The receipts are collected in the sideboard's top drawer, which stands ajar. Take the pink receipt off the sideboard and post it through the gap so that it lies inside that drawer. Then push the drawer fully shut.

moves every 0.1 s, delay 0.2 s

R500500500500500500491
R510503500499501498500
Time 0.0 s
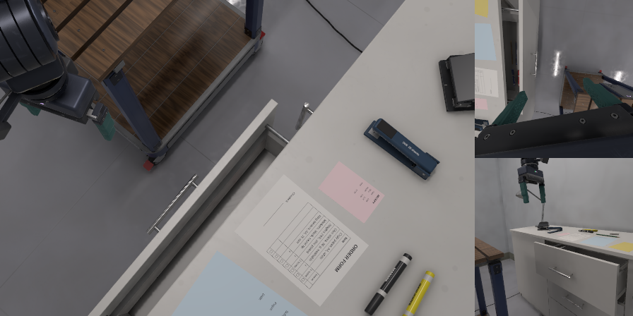C576 R441678307498600491406501533110e402546406

R526508500498502495477
R547516501496504491500
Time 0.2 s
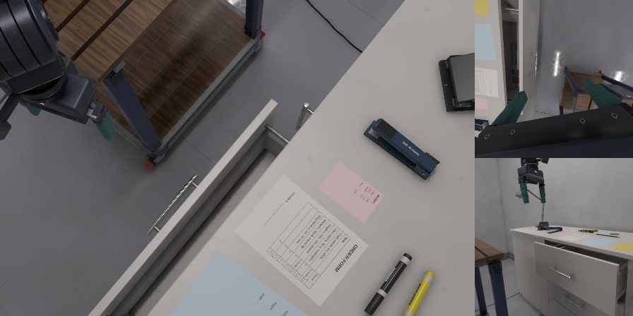C576 R441678307498600491406501533110e402546406

R564522500495505487485
R576526501493506484500
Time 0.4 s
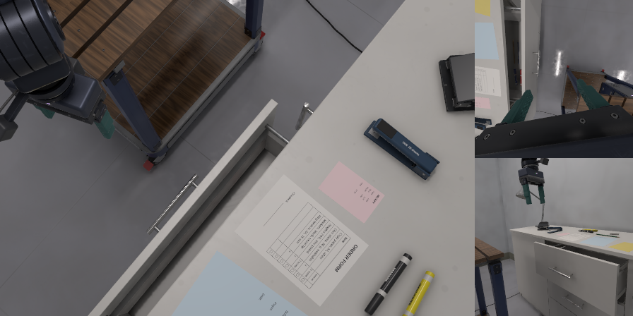C576 R445679307500599490406504534087e402546406

R583527501493506483486
R586528501492507482500
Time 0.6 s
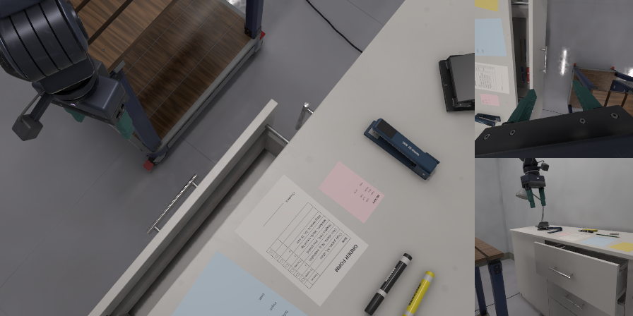C576 R454683307507599487408511537072e404547403

R587528501492507481485
R588528501492507481500e531515472
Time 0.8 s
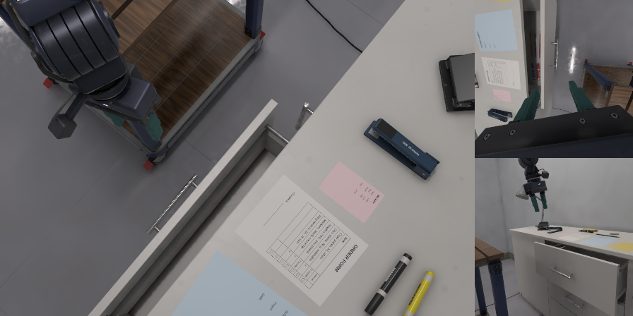C576 R467687308515597483410521539058e407548400

R587528501492507481485e534517471
R587527501492507481500e538520470
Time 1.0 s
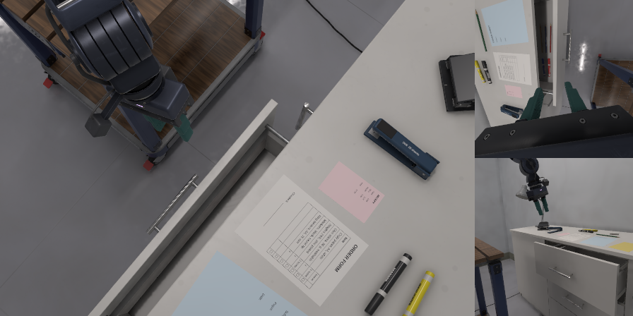C576 R481692308523595478414531541043e411550396

R587527500492507481486
R587527500492507481500
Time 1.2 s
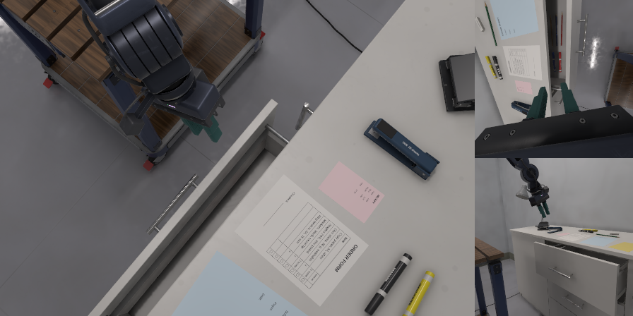C576 R494696308532591473419541543028e416553391

R586527500492507482486
R585528498493507482500
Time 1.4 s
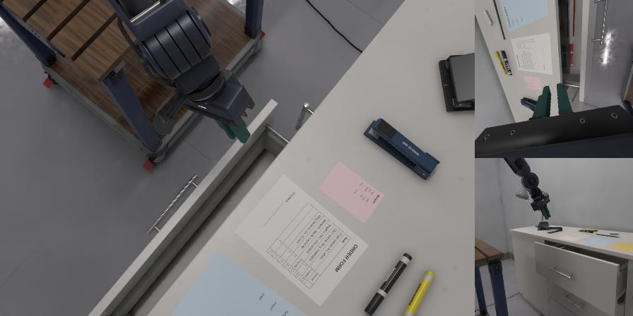C576 R507700308539586468426550544014e422556387

R585528495493507483500
R580531486494505487500
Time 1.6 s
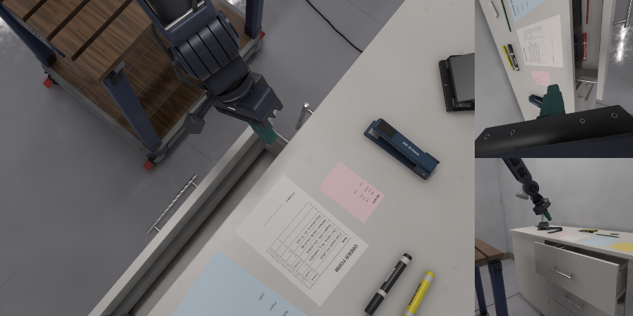C576 R521704308546581463432559545000e429560382

R574532476496503491500
R562531470497502495500e545544469
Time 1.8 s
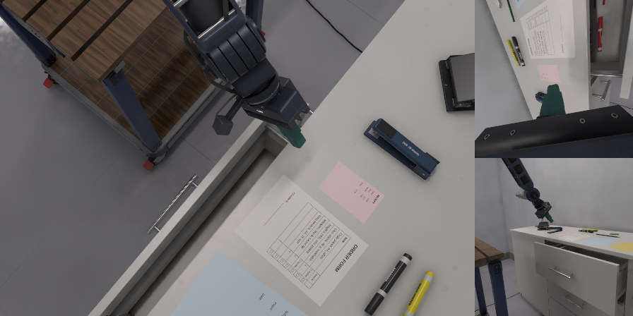C576 R534709307551575459440566545000e437565377

R549528469499501497500e536539473
R533520476e525529480
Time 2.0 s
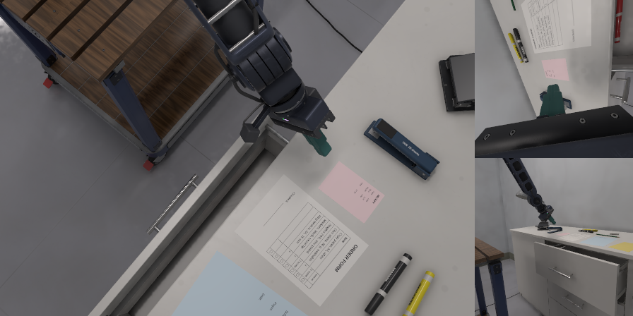C576 R545714303554572457443569545000e446572373

R519512485
hold
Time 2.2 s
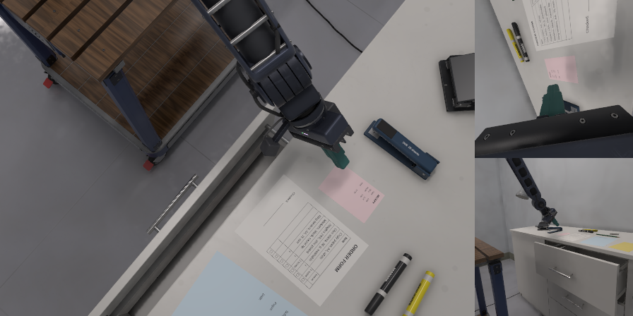C576 R553718299555571456445570545000e452578369

hold
hold
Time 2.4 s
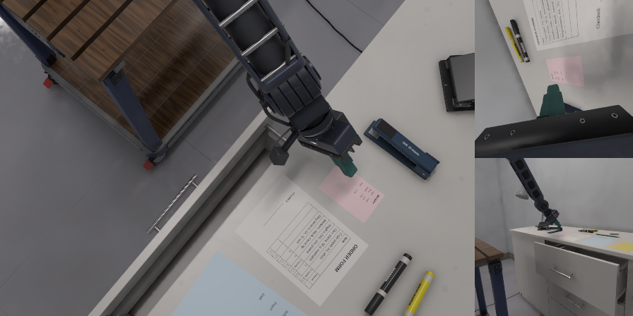C576 R555720297555571456445570545000e455582366

hold
R504508493
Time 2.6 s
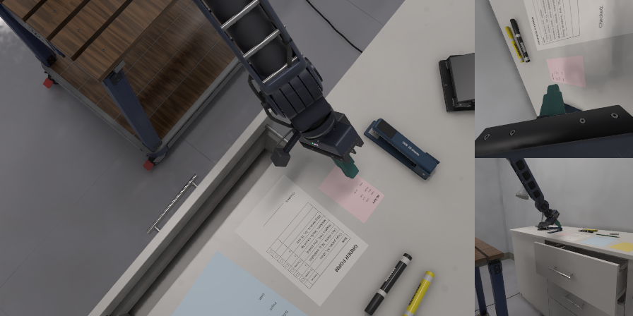C576 R556720296555571456445571545000e456583366

R507517487
R511526482499500500500
R512529480
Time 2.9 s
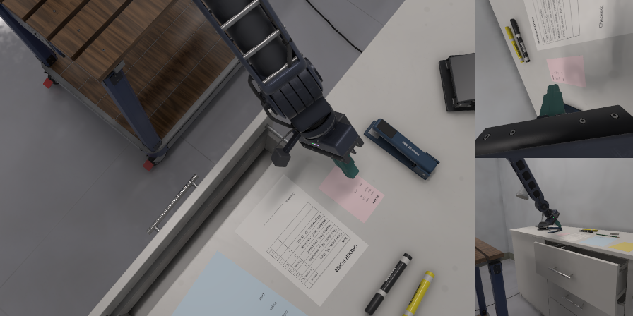C576 R556720296555571456445571545000e456583366

R510527484
R507523488
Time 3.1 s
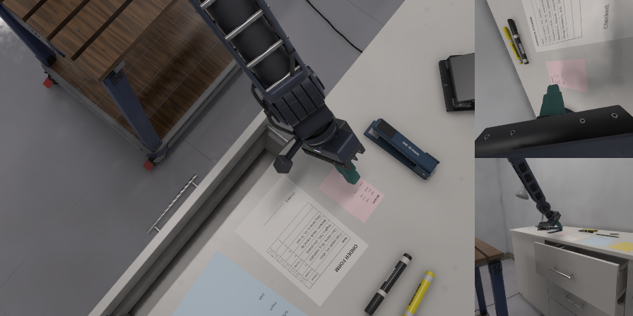C576 R558724293555571456445571545000e457586363

R504518494
R502515497
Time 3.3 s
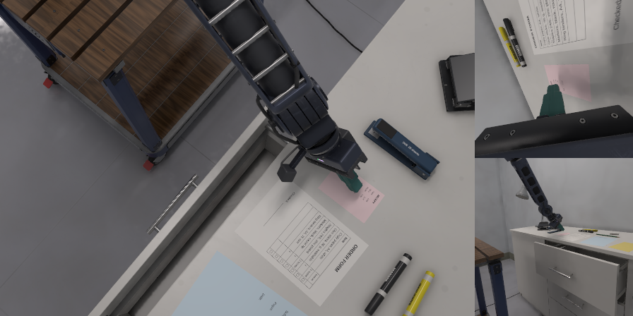C576 R559729290555571455445571544000e460591360

hold
R500505499
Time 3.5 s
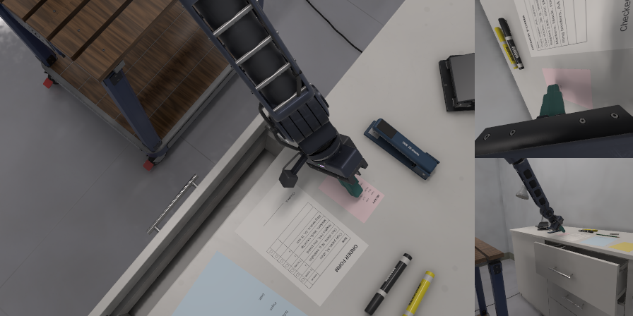C576 R560732289555571455445571544000e461593358

hold
hold
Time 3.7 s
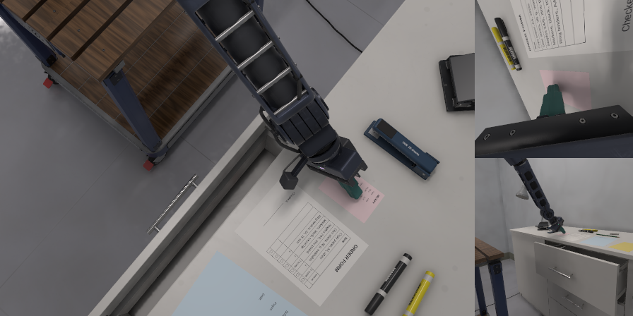C576 R561734289555570455445571544000e462595357

R490502508
R480501516
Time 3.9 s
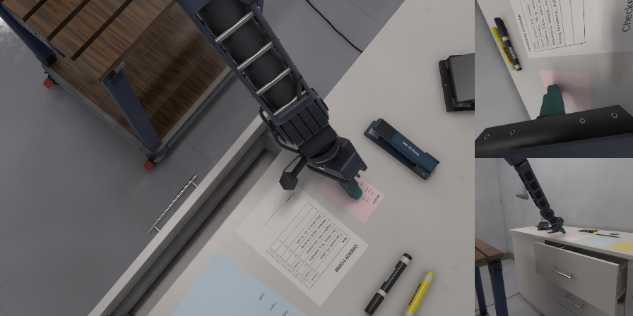C576 R561734289555570455445571544000e462595357

R469501524
R464501529e478482501
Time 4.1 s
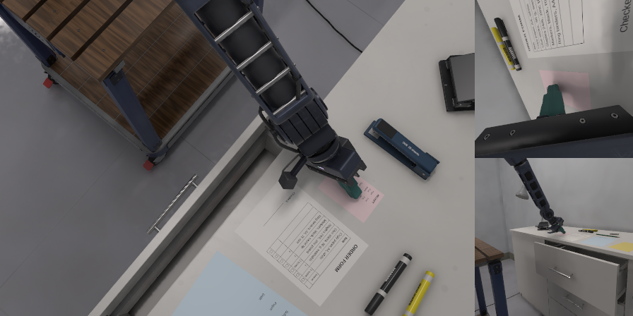C576 R560734289555570455445571544000e461595357

R461501532
R460501533
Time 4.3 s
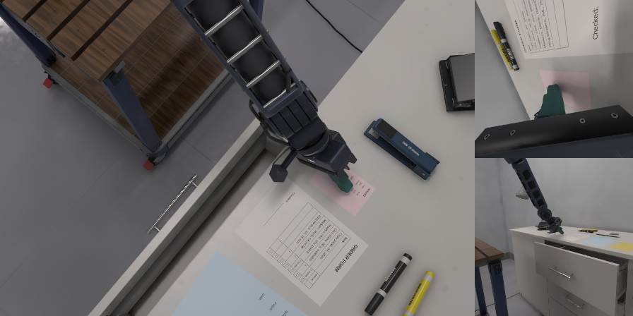C576 R555734293555570455445571544000e459592357

R460501533
R461501532
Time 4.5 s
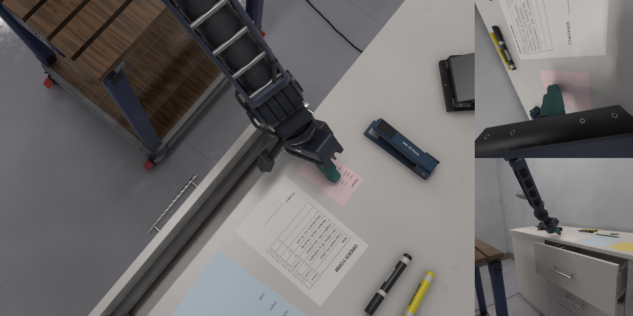C576 R549734298555570455445571544000e455589358

R464501529
R470501525
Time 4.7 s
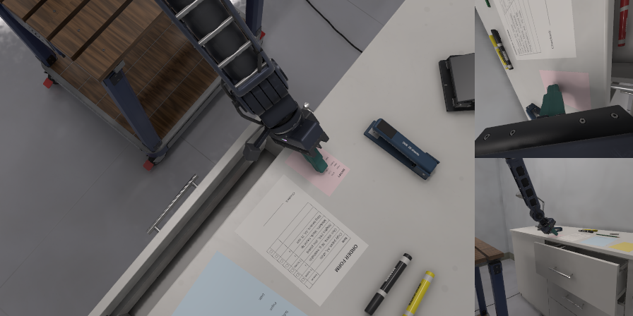C576 R543734303555570455445571544000e452587358

R480501517
hold
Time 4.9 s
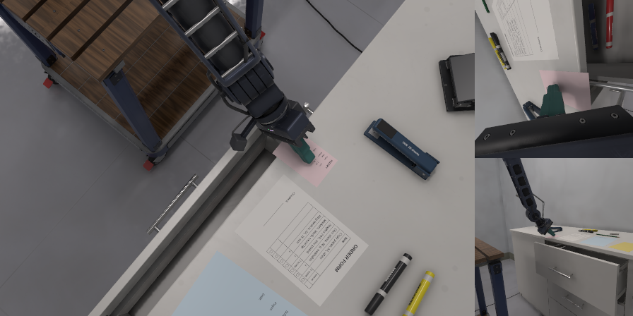C576 R537734307555570455445571544000e449584359

hold
hold
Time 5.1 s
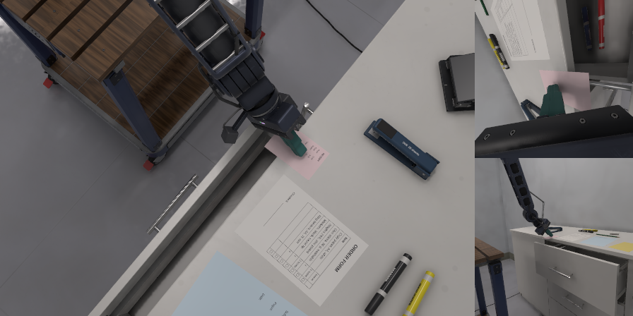C576 R534734310555570455445571544000e447582360

hold
R499501500
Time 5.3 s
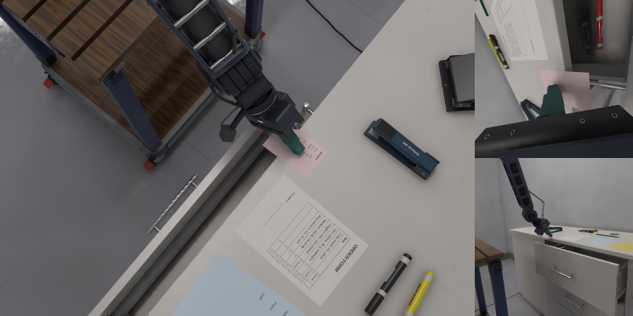C576 R534734311555570455445571544000e447582360

R498500501500500500510
R495494504499500499507
R490487508498500498516e487490503
R481485515497500496500
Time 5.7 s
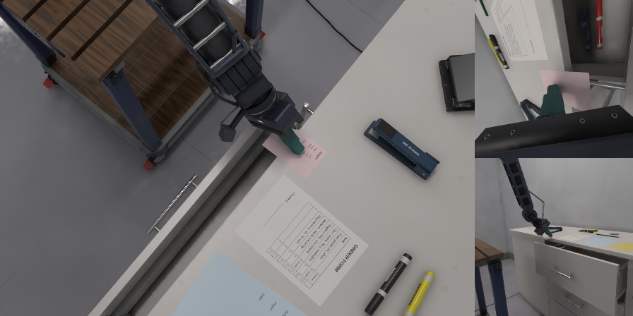C576 R533734311555570455445571544000e447582360

R474488521495500493517
R469492525493500491500
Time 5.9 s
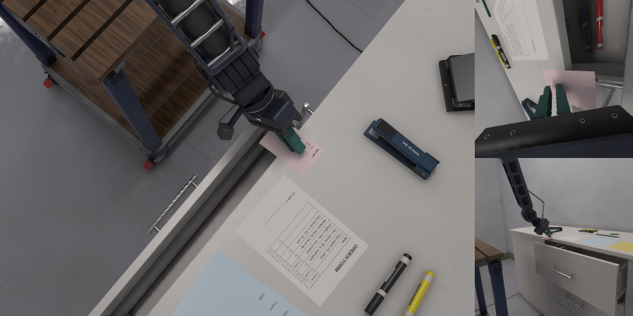C576 R532732312556569455446572543010e445581360

R469498526493500491524
R476508520493500492500
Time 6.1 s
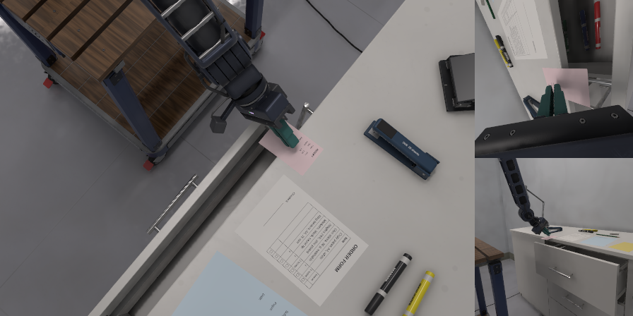C576 R529730314558567453448574542004e442579361

R486518512494500493500
R499522501496500495500
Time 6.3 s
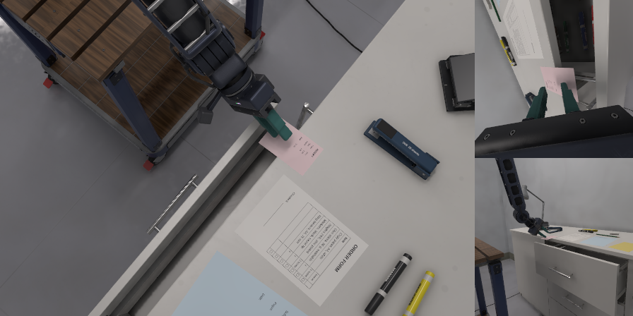C576 R524729318561562450452579539028e439578360

R509518493497500496500
R515510487
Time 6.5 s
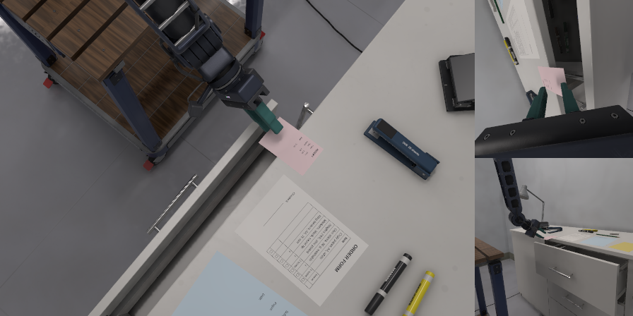C576 R521731321563558448455582536028e440580357

R517502486499500499472
R513494489
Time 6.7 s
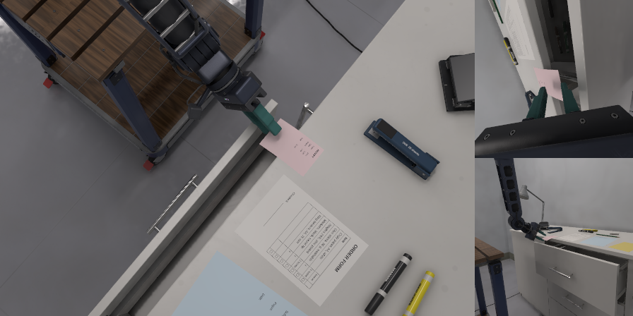C576 R521735320565555447457583534028e442584354

R508488494
R503489497
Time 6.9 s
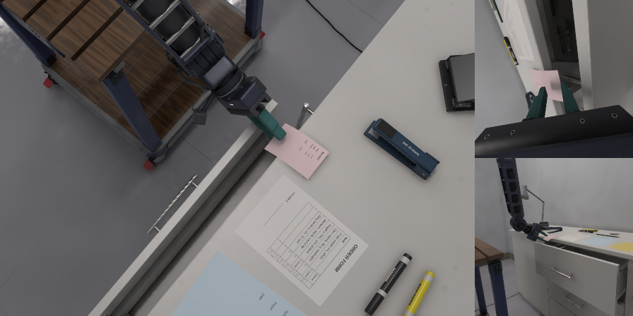C576 R524736318565554447458584534028e443586352

R501493500
hold
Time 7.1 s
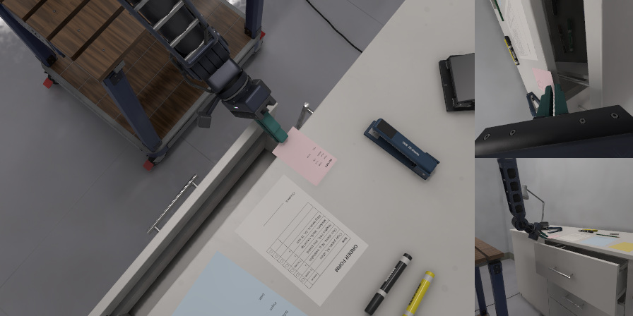C576 R526734317565554447458584534000e443585353

hold
R500499500
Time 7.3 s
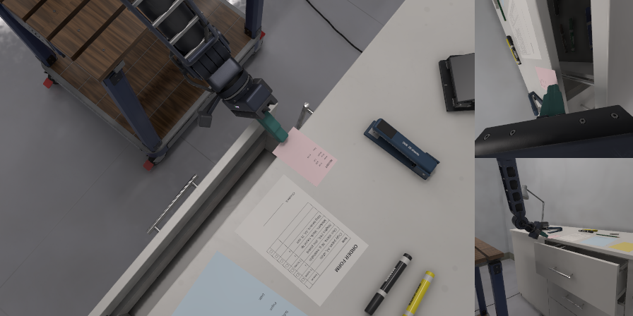C576 R526733317565554447458584534000e443584354

hold
hold
hold
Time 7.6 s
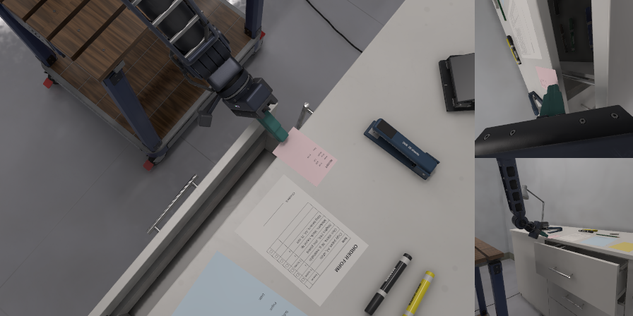C576 R526732317565554447458584534000e442584354

R510496492e499501498
R520493484
R530494476
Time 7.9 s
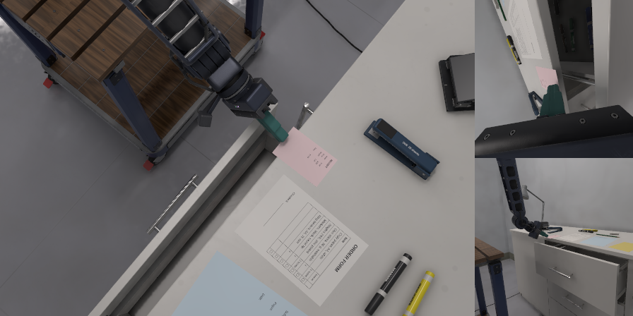C576 R526732317565554447458584534000e442584354

R533498473
R527505478
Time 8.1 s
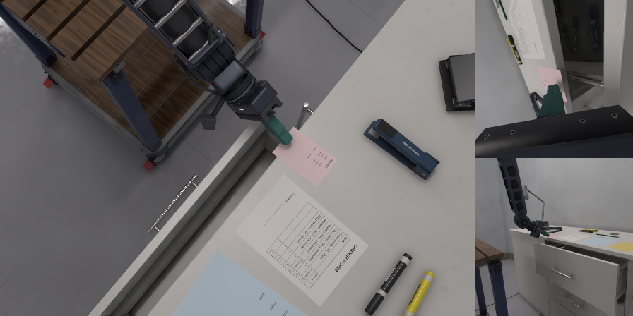C576 R529731314565554447458584534000e442584354

R519510484
R509509492
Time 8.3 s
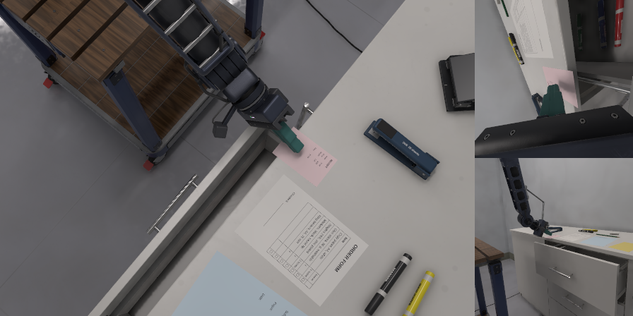C576 R534731310565554447458584534000e444585354

R502506498
R494502504
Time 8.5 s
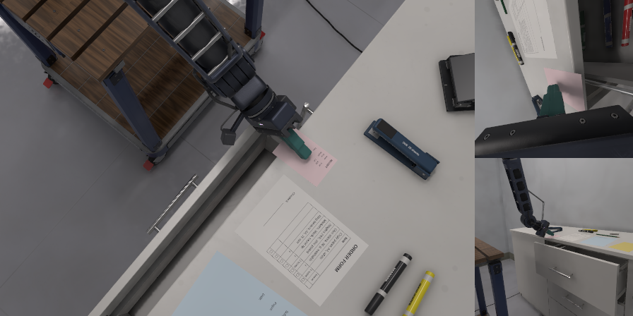C576 R537733307565554447458584534000e446587352

R489501509
R485501512
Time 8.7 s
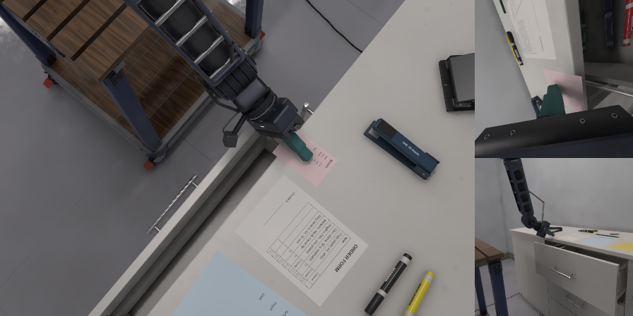C576 R538733307565554447458584534000e446589352

R485500512
R488495510
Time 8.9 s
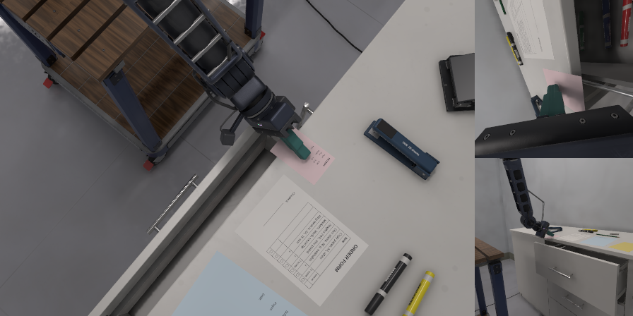C576 R536733308565554447458584534000e446588352

R490489508500500500528
R483485514499500499500e486485507
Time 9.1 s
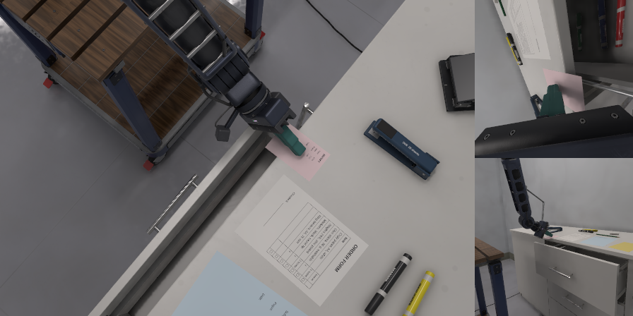C576 R534733310565554447458584534000e445588352

R473484522498500497500
R466490528497500496500
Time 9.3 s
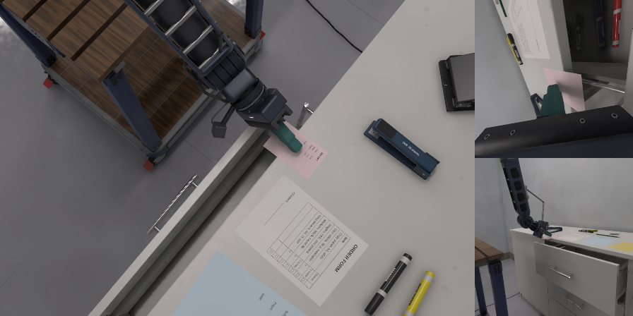C576 R532732312565554447458584534000e444586353

R466497528496500495500
R473510521496500496500
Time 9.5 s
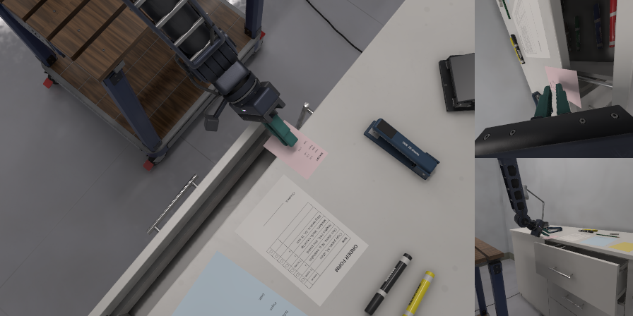C576 R528729315566552446459585533021e442584354

R482520515497500496500
R490522508
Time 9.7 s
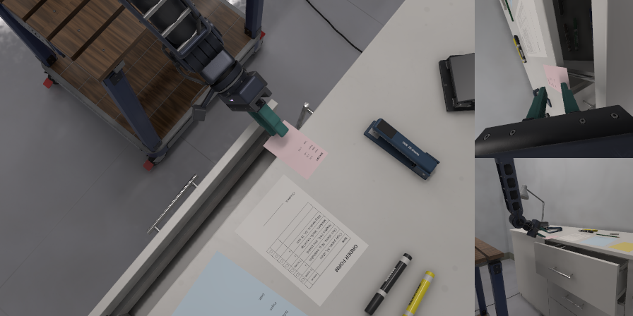C576 R523729319567550445461587531028e440582355

R496519504
hold
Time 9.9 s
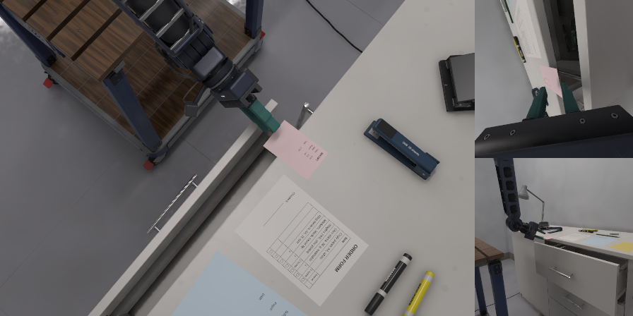C576 R520732322568547444463588529028e440584353

hold
R500502500
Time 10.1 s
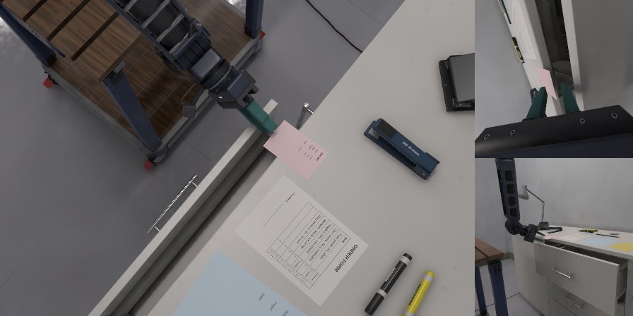C576 R519735322569547444464589529028e442587350

hold
hold
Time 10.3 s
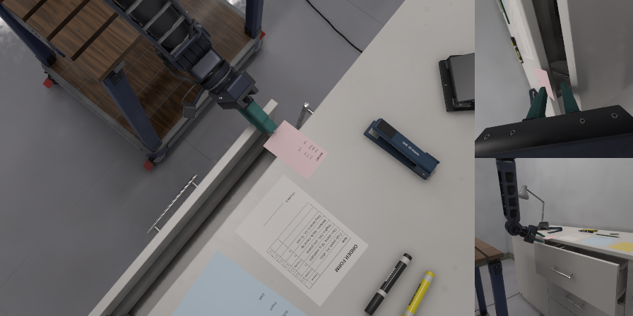C576 R519736322569546444464589529028e442589349

hold
R507499494
R514499488
R519498483
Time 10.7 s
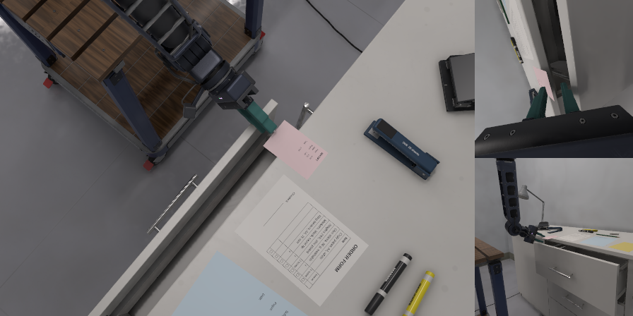C576 R519736322569546444464589529028e443589349

R519498484500500500472
R514493488
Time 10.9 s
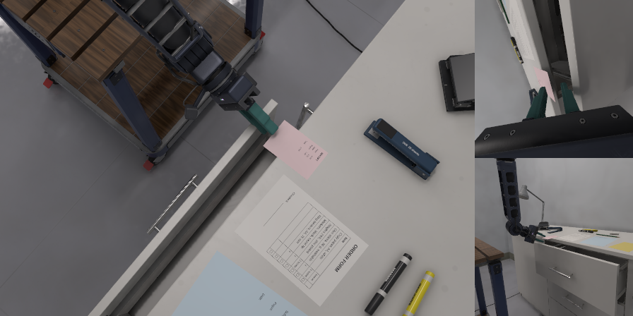C576 R521736321569546444464589529028e443589349

R508490493
R503490497
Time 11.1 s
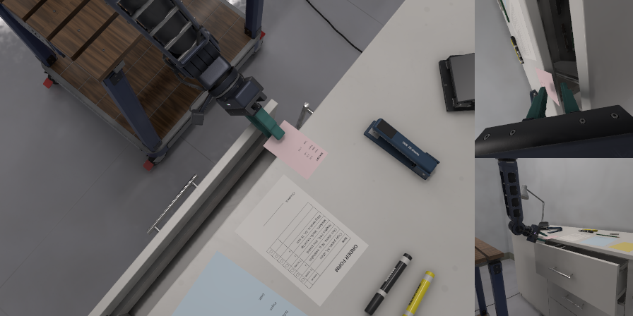C576 R524736318569546444464589529028e444589349

hold
hold
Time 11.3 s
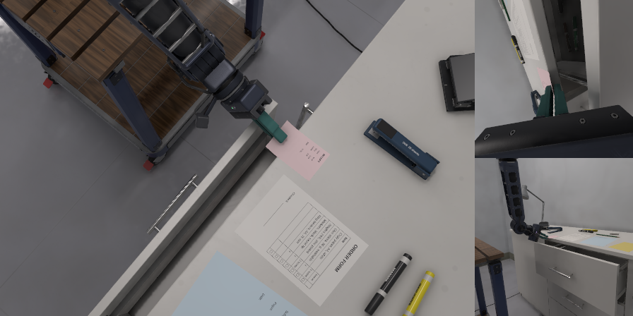C576 R526735317569546444464589529002e444589350

hold
hold
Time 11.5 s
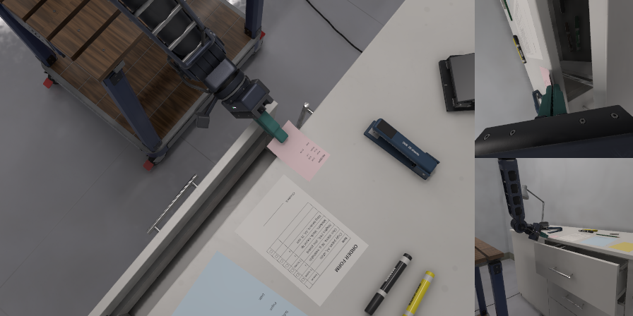C576 R526733316569546444464589529002e443588351

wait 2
R491497508502500503500
R480494516504500505500
R466489525506500508500e479470521
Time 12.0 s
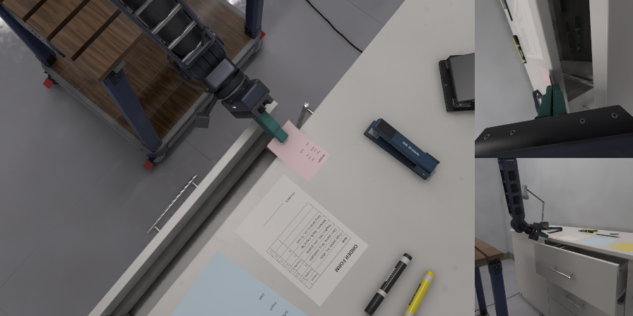C576 R526733316569546444464589529002e443588351

R455487527508500509500
R447487515508500510500
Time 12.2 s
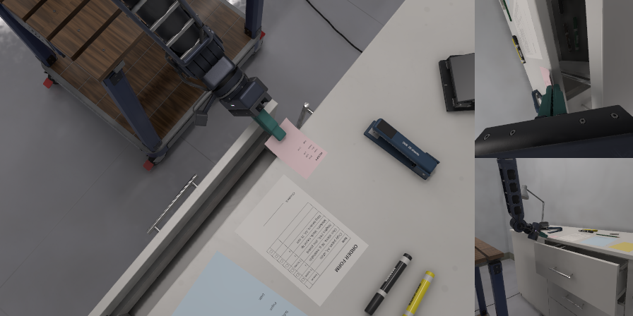C576 R524732318568549445462587530002e442586352

R443490497507500509500
R444493474505500506500
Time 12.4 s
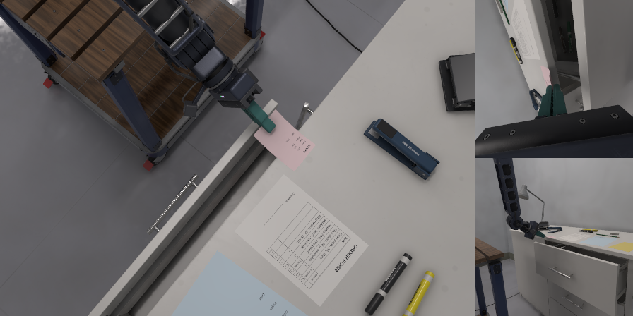C576 R518730322565553447458584533002e438581356

R447497457503500504500
R451498447502500502500
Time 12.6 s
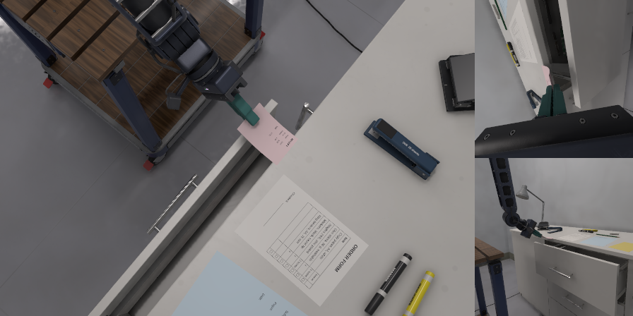C576 R509729324563559449454581537002e432575359

R452499443
R453499442501500501500e450505478
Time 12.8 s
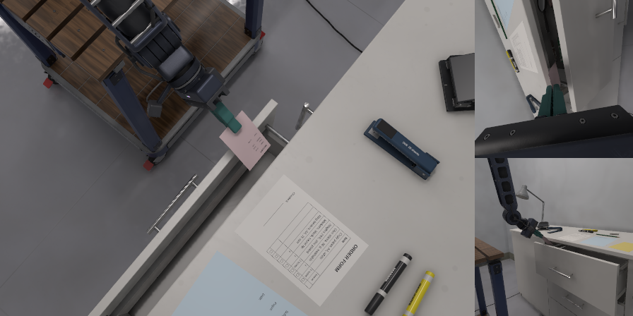C576 R501728318561562450452579539002e425573358

R453501441
R458504440501500501500
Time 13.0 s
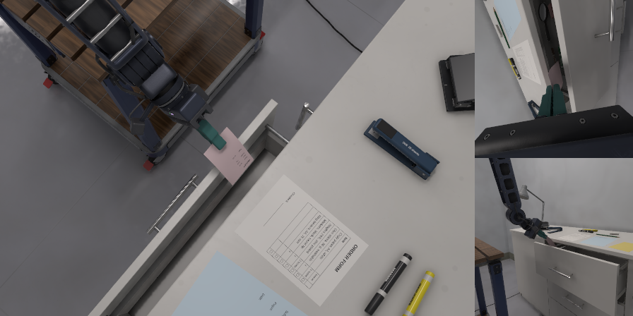C576 R493728309561562451451578539002e418573355

R466509441
R483517446
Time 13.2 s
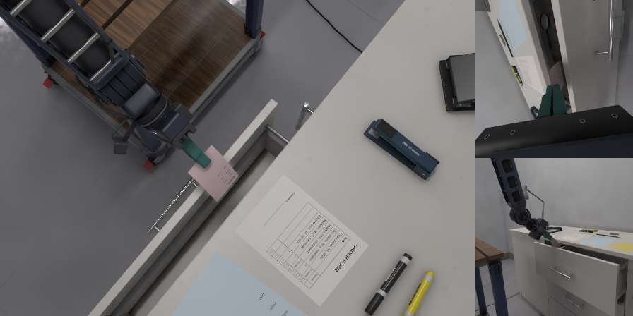C576 R486728300560563451451578539002e410574352

R500526453500500501500
R516532461
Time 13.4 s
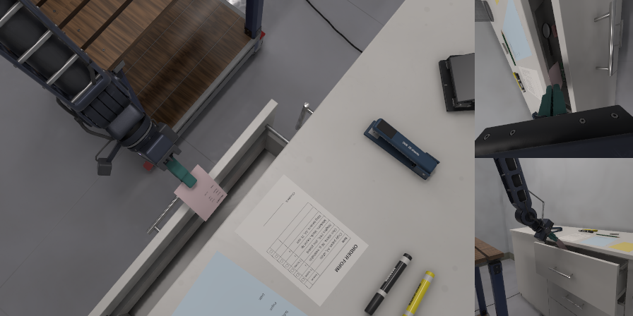C576 R480729291560563451451577540002e403576348

R524534467
R525531474
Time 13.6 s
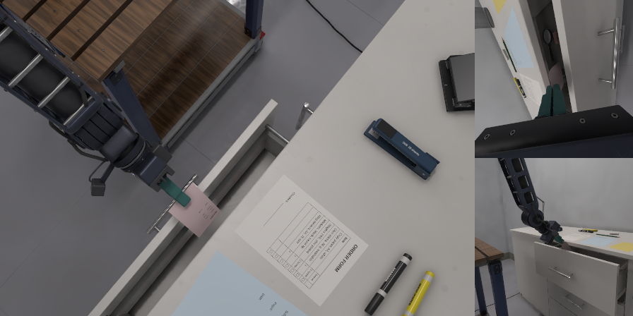C576 R479732283560564452450577540002e401581343

R522526481500501500514
R515517488
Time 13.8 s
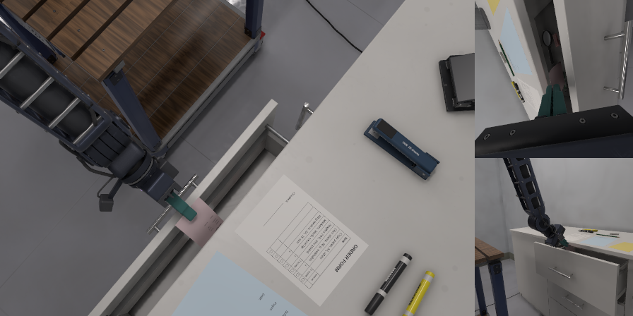C576 R482737278560564452450577540002e404586338

hold
hold
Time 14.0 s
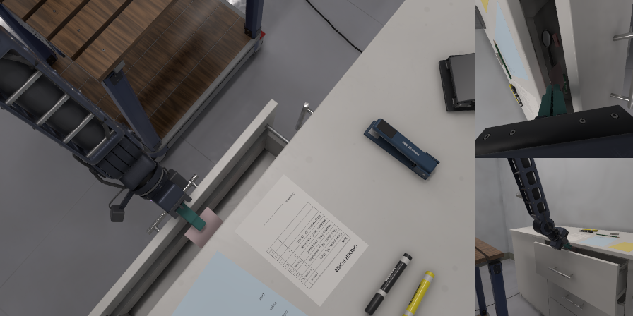C576 R486742274560564452450577540002e407591334

hold
hold
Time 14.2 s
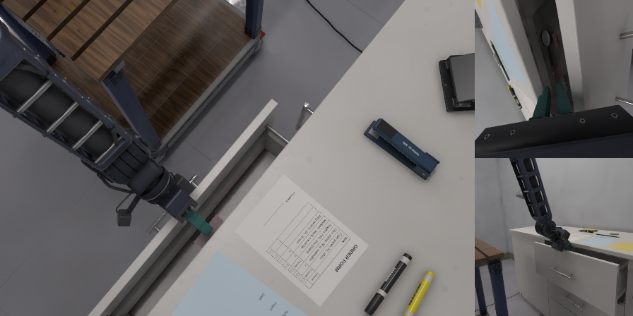C576 R488744273560564451450577540016e409593332

hold
hold
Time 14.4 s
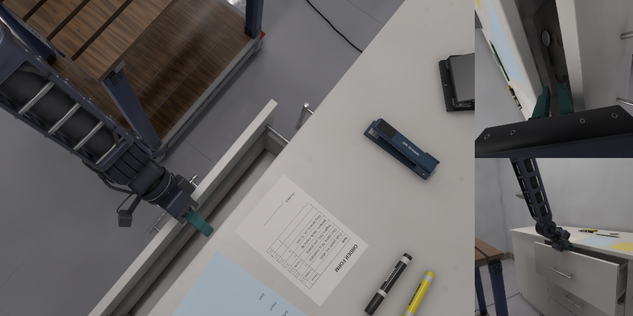C576 R488744272560564451450577540016e409593332

hold
R493491506500499500497
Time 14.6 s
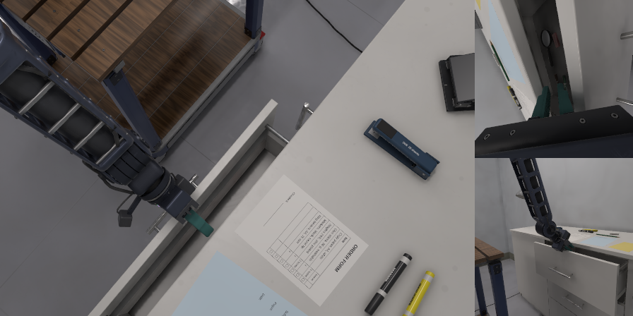C576 R488744272560564451450577540016e409593332

R484483513500499500493e483483511
R473475523e475473519
R465475530501500500484e471470523
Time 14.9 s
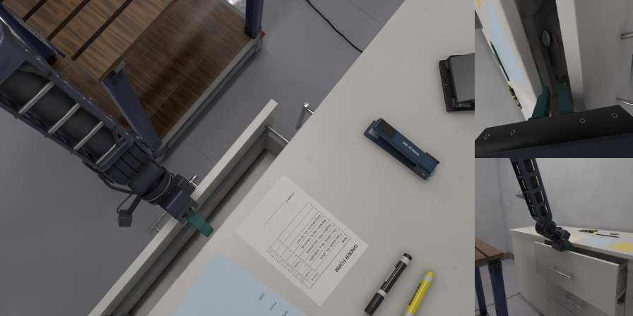C576 R488744273560564451450577540016e409593333

R460484534e472475520
R458498534e476486511
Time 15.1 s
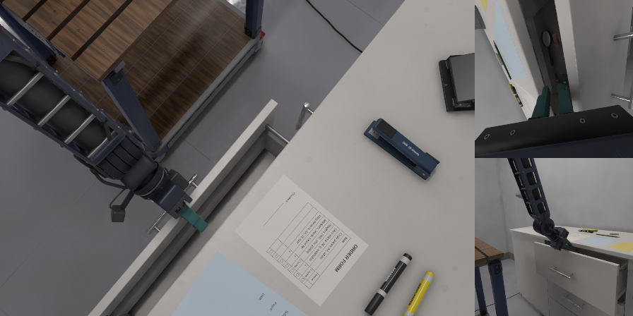C576 R484740275560564452450577540016e406589335

R466517527e486503496
R478532518e496518483
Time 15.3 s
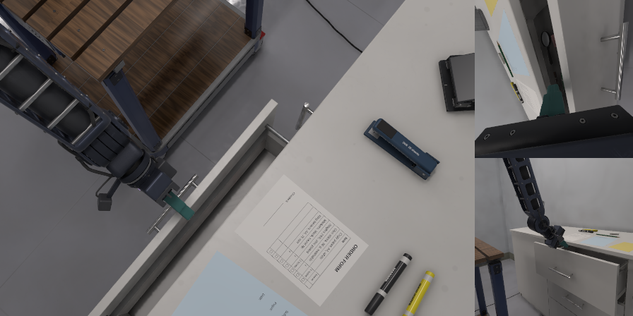C576 R478737280560564452450577540000e401585339

R490539508e504528475
R500539501e509531474
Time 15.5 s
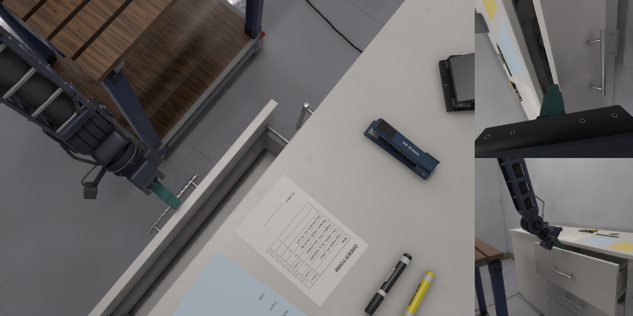C576 R472738285560564452450577540000e398584339

R508528494e511525480
R514518489e512518487
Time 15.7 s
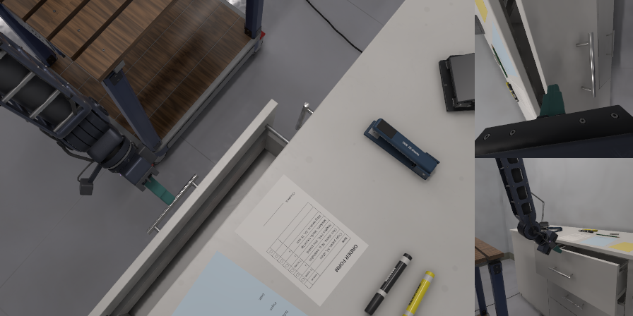C576 R470744287560564452450577541000e398588336

R520508485e512511492
R524503482e513508495
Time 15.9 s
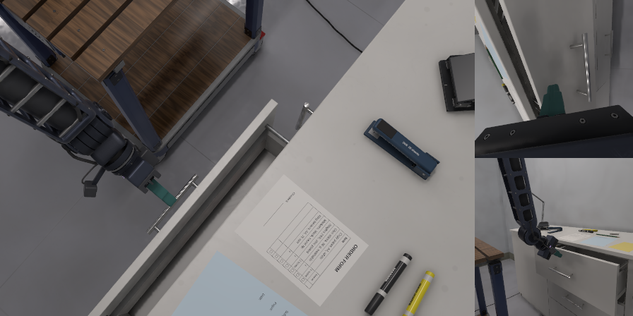C576 R470749287560564452450577541000e400592332

R528501478e515508496
R535500472e518510495
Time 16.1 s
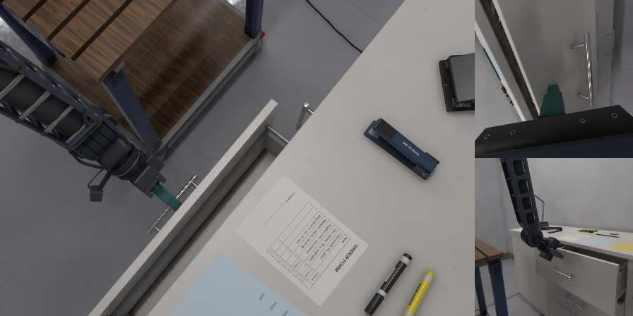C576 R473751285560564452450577540000e402594330

R538500470e519512494
R538500470e518512494
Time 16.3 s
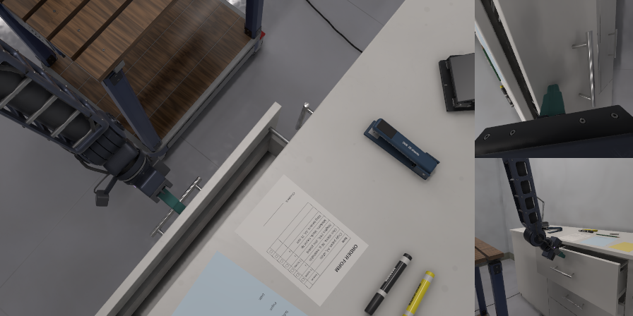C576 R476751282560564452450577541000e404595330

R534500473
R528500478
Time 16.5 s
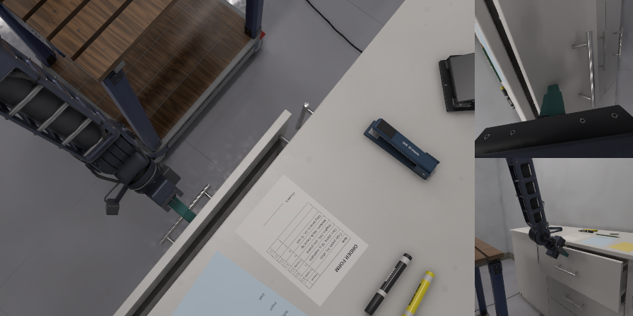C576 R482751278560564452450577541000e406597329

R522500483
R517500487
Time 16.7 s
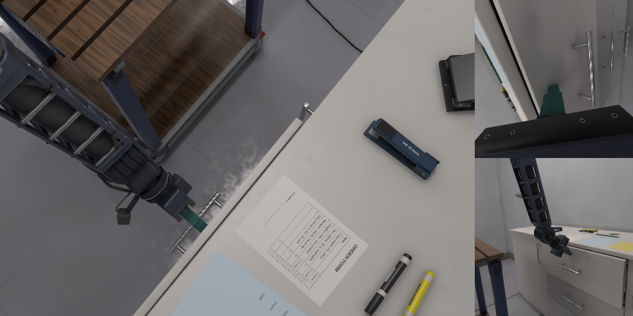C576 R487751273560564452450576541000e409598328

R512500491
R506500496
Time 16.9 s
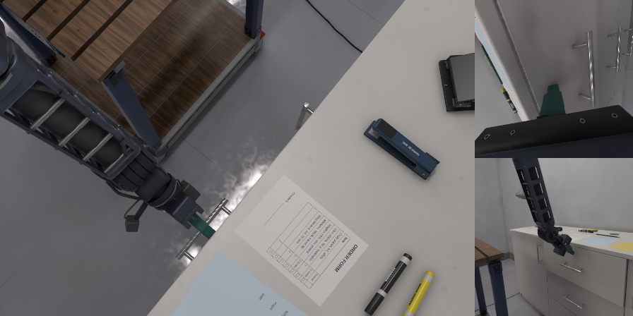C576 R491751271560564452450576541000e411600328

hold
hold
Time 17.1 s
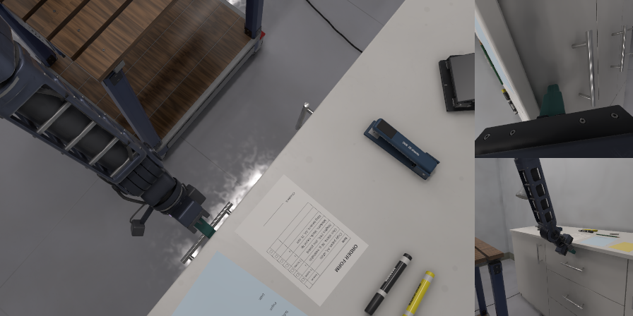C576 R493751269560564452450576541000e412600328

hold
hold
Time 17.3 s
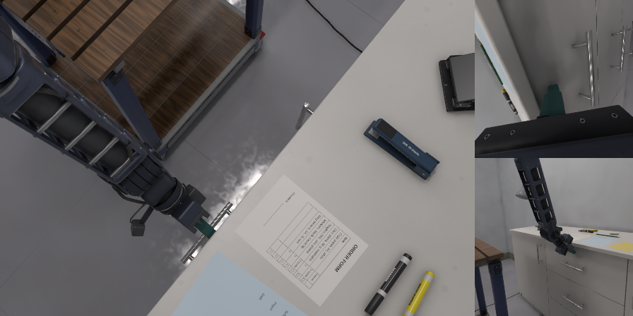C576 R493751269559565452450576541000e412600328

R495497504499499500514
R485493512499499500537
R473488523
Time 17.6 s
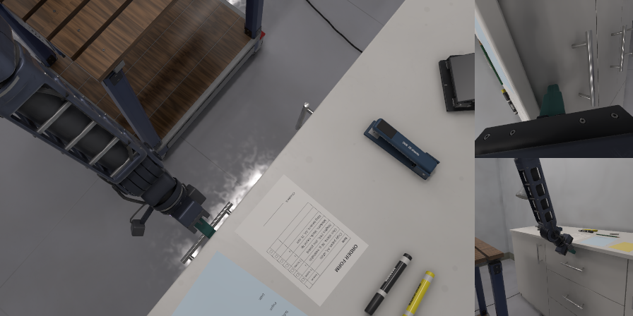C576 R493751269559565452450576541000e412600328

R462482530500500500540
R459475534501500501540
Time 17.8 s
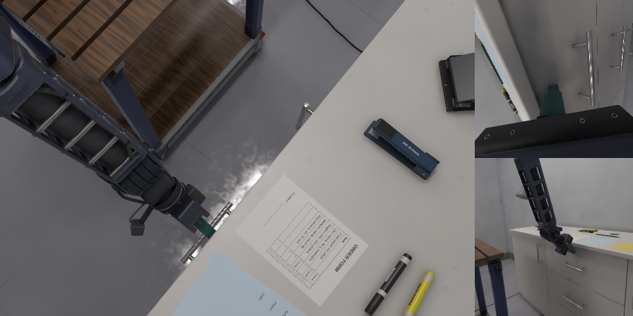C576 R492751270560564452450577540000e412600328

R457467534502500502540e469460529
R459462534502500502540e468457535
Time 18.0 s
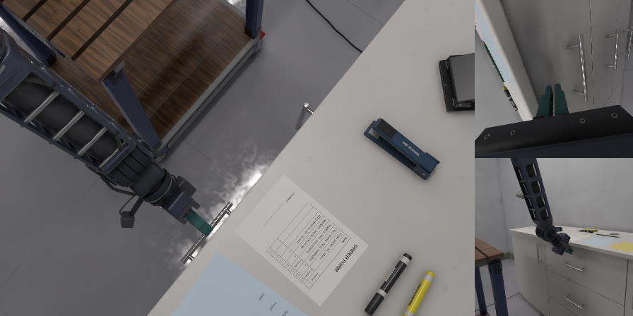C576 R487748274560564452450577540016e409596330

R461460532503500503540e468456538
R467464528502500502533e472461537
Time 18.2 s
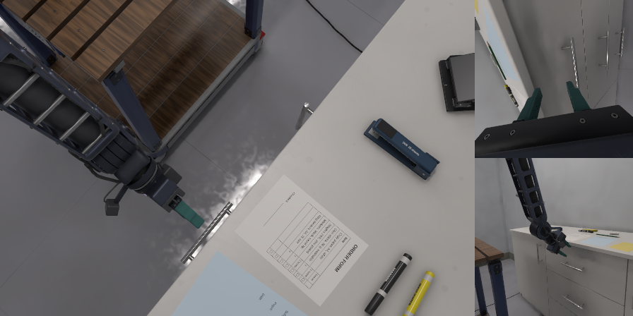C576 R480744279559565452449576540057e404590334

R473470522502500502500e477468532
R482481515e485480521
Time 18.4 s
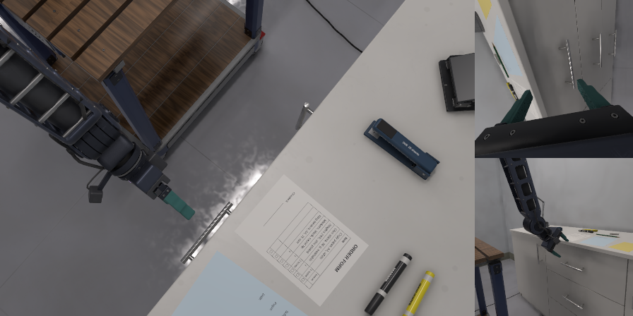C576 R474738284558566453448575541097e399583340

R491490508501500501500e492489512
R497496503
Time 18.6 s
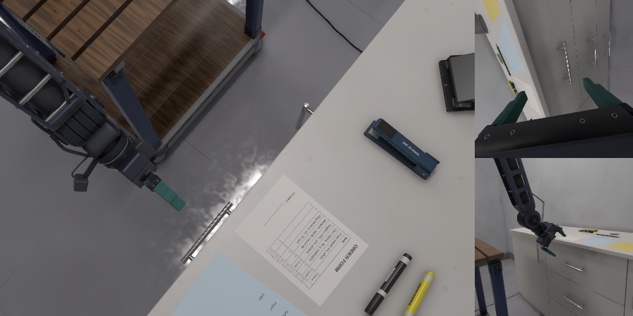C576 R469732288557567454447574542110e395578346

hold
hold
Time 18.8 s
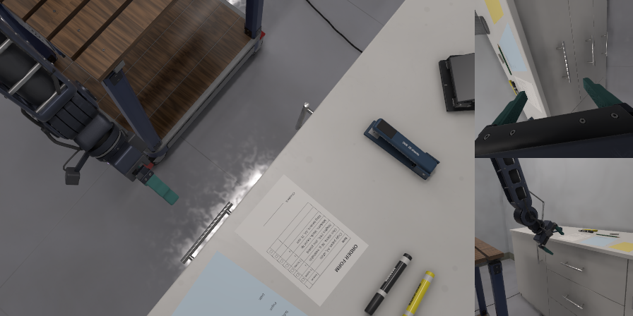C576 R467730290557568454447573543110e394575348

hold
hold
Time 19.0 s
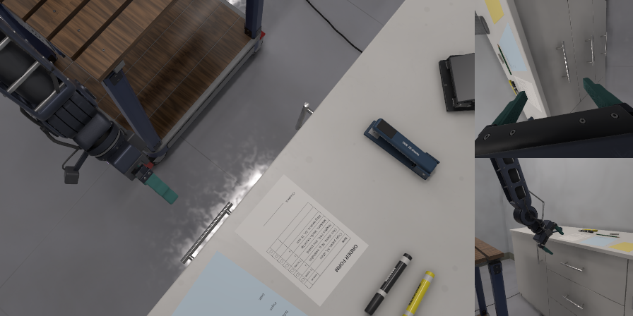C576 R467730290557568454447573543110e394575349

hold
hold
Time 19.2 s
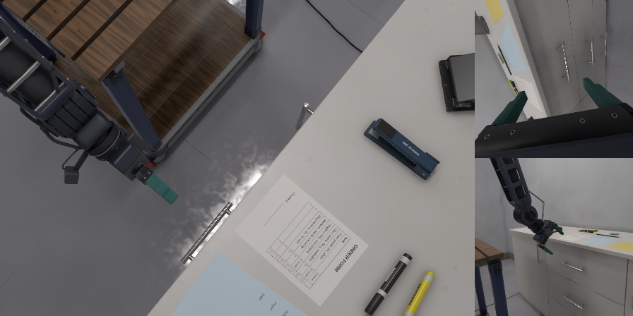C576 R467730290557568454447573543110e394575349

hold
hold
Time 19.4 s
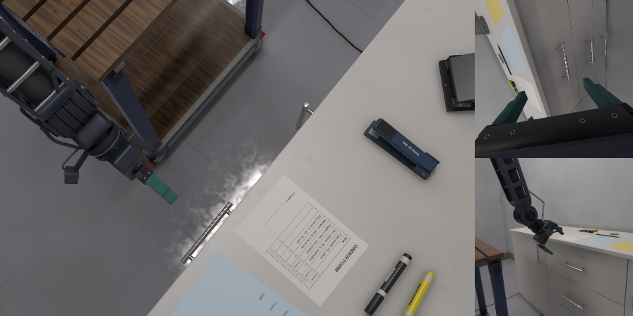C576 R467730290557568454447573543110e394575349

hold
hold
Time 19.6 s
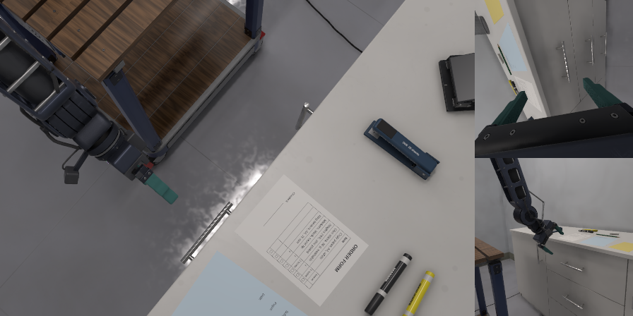C576 R467730290557568454447573543110e393575349

done
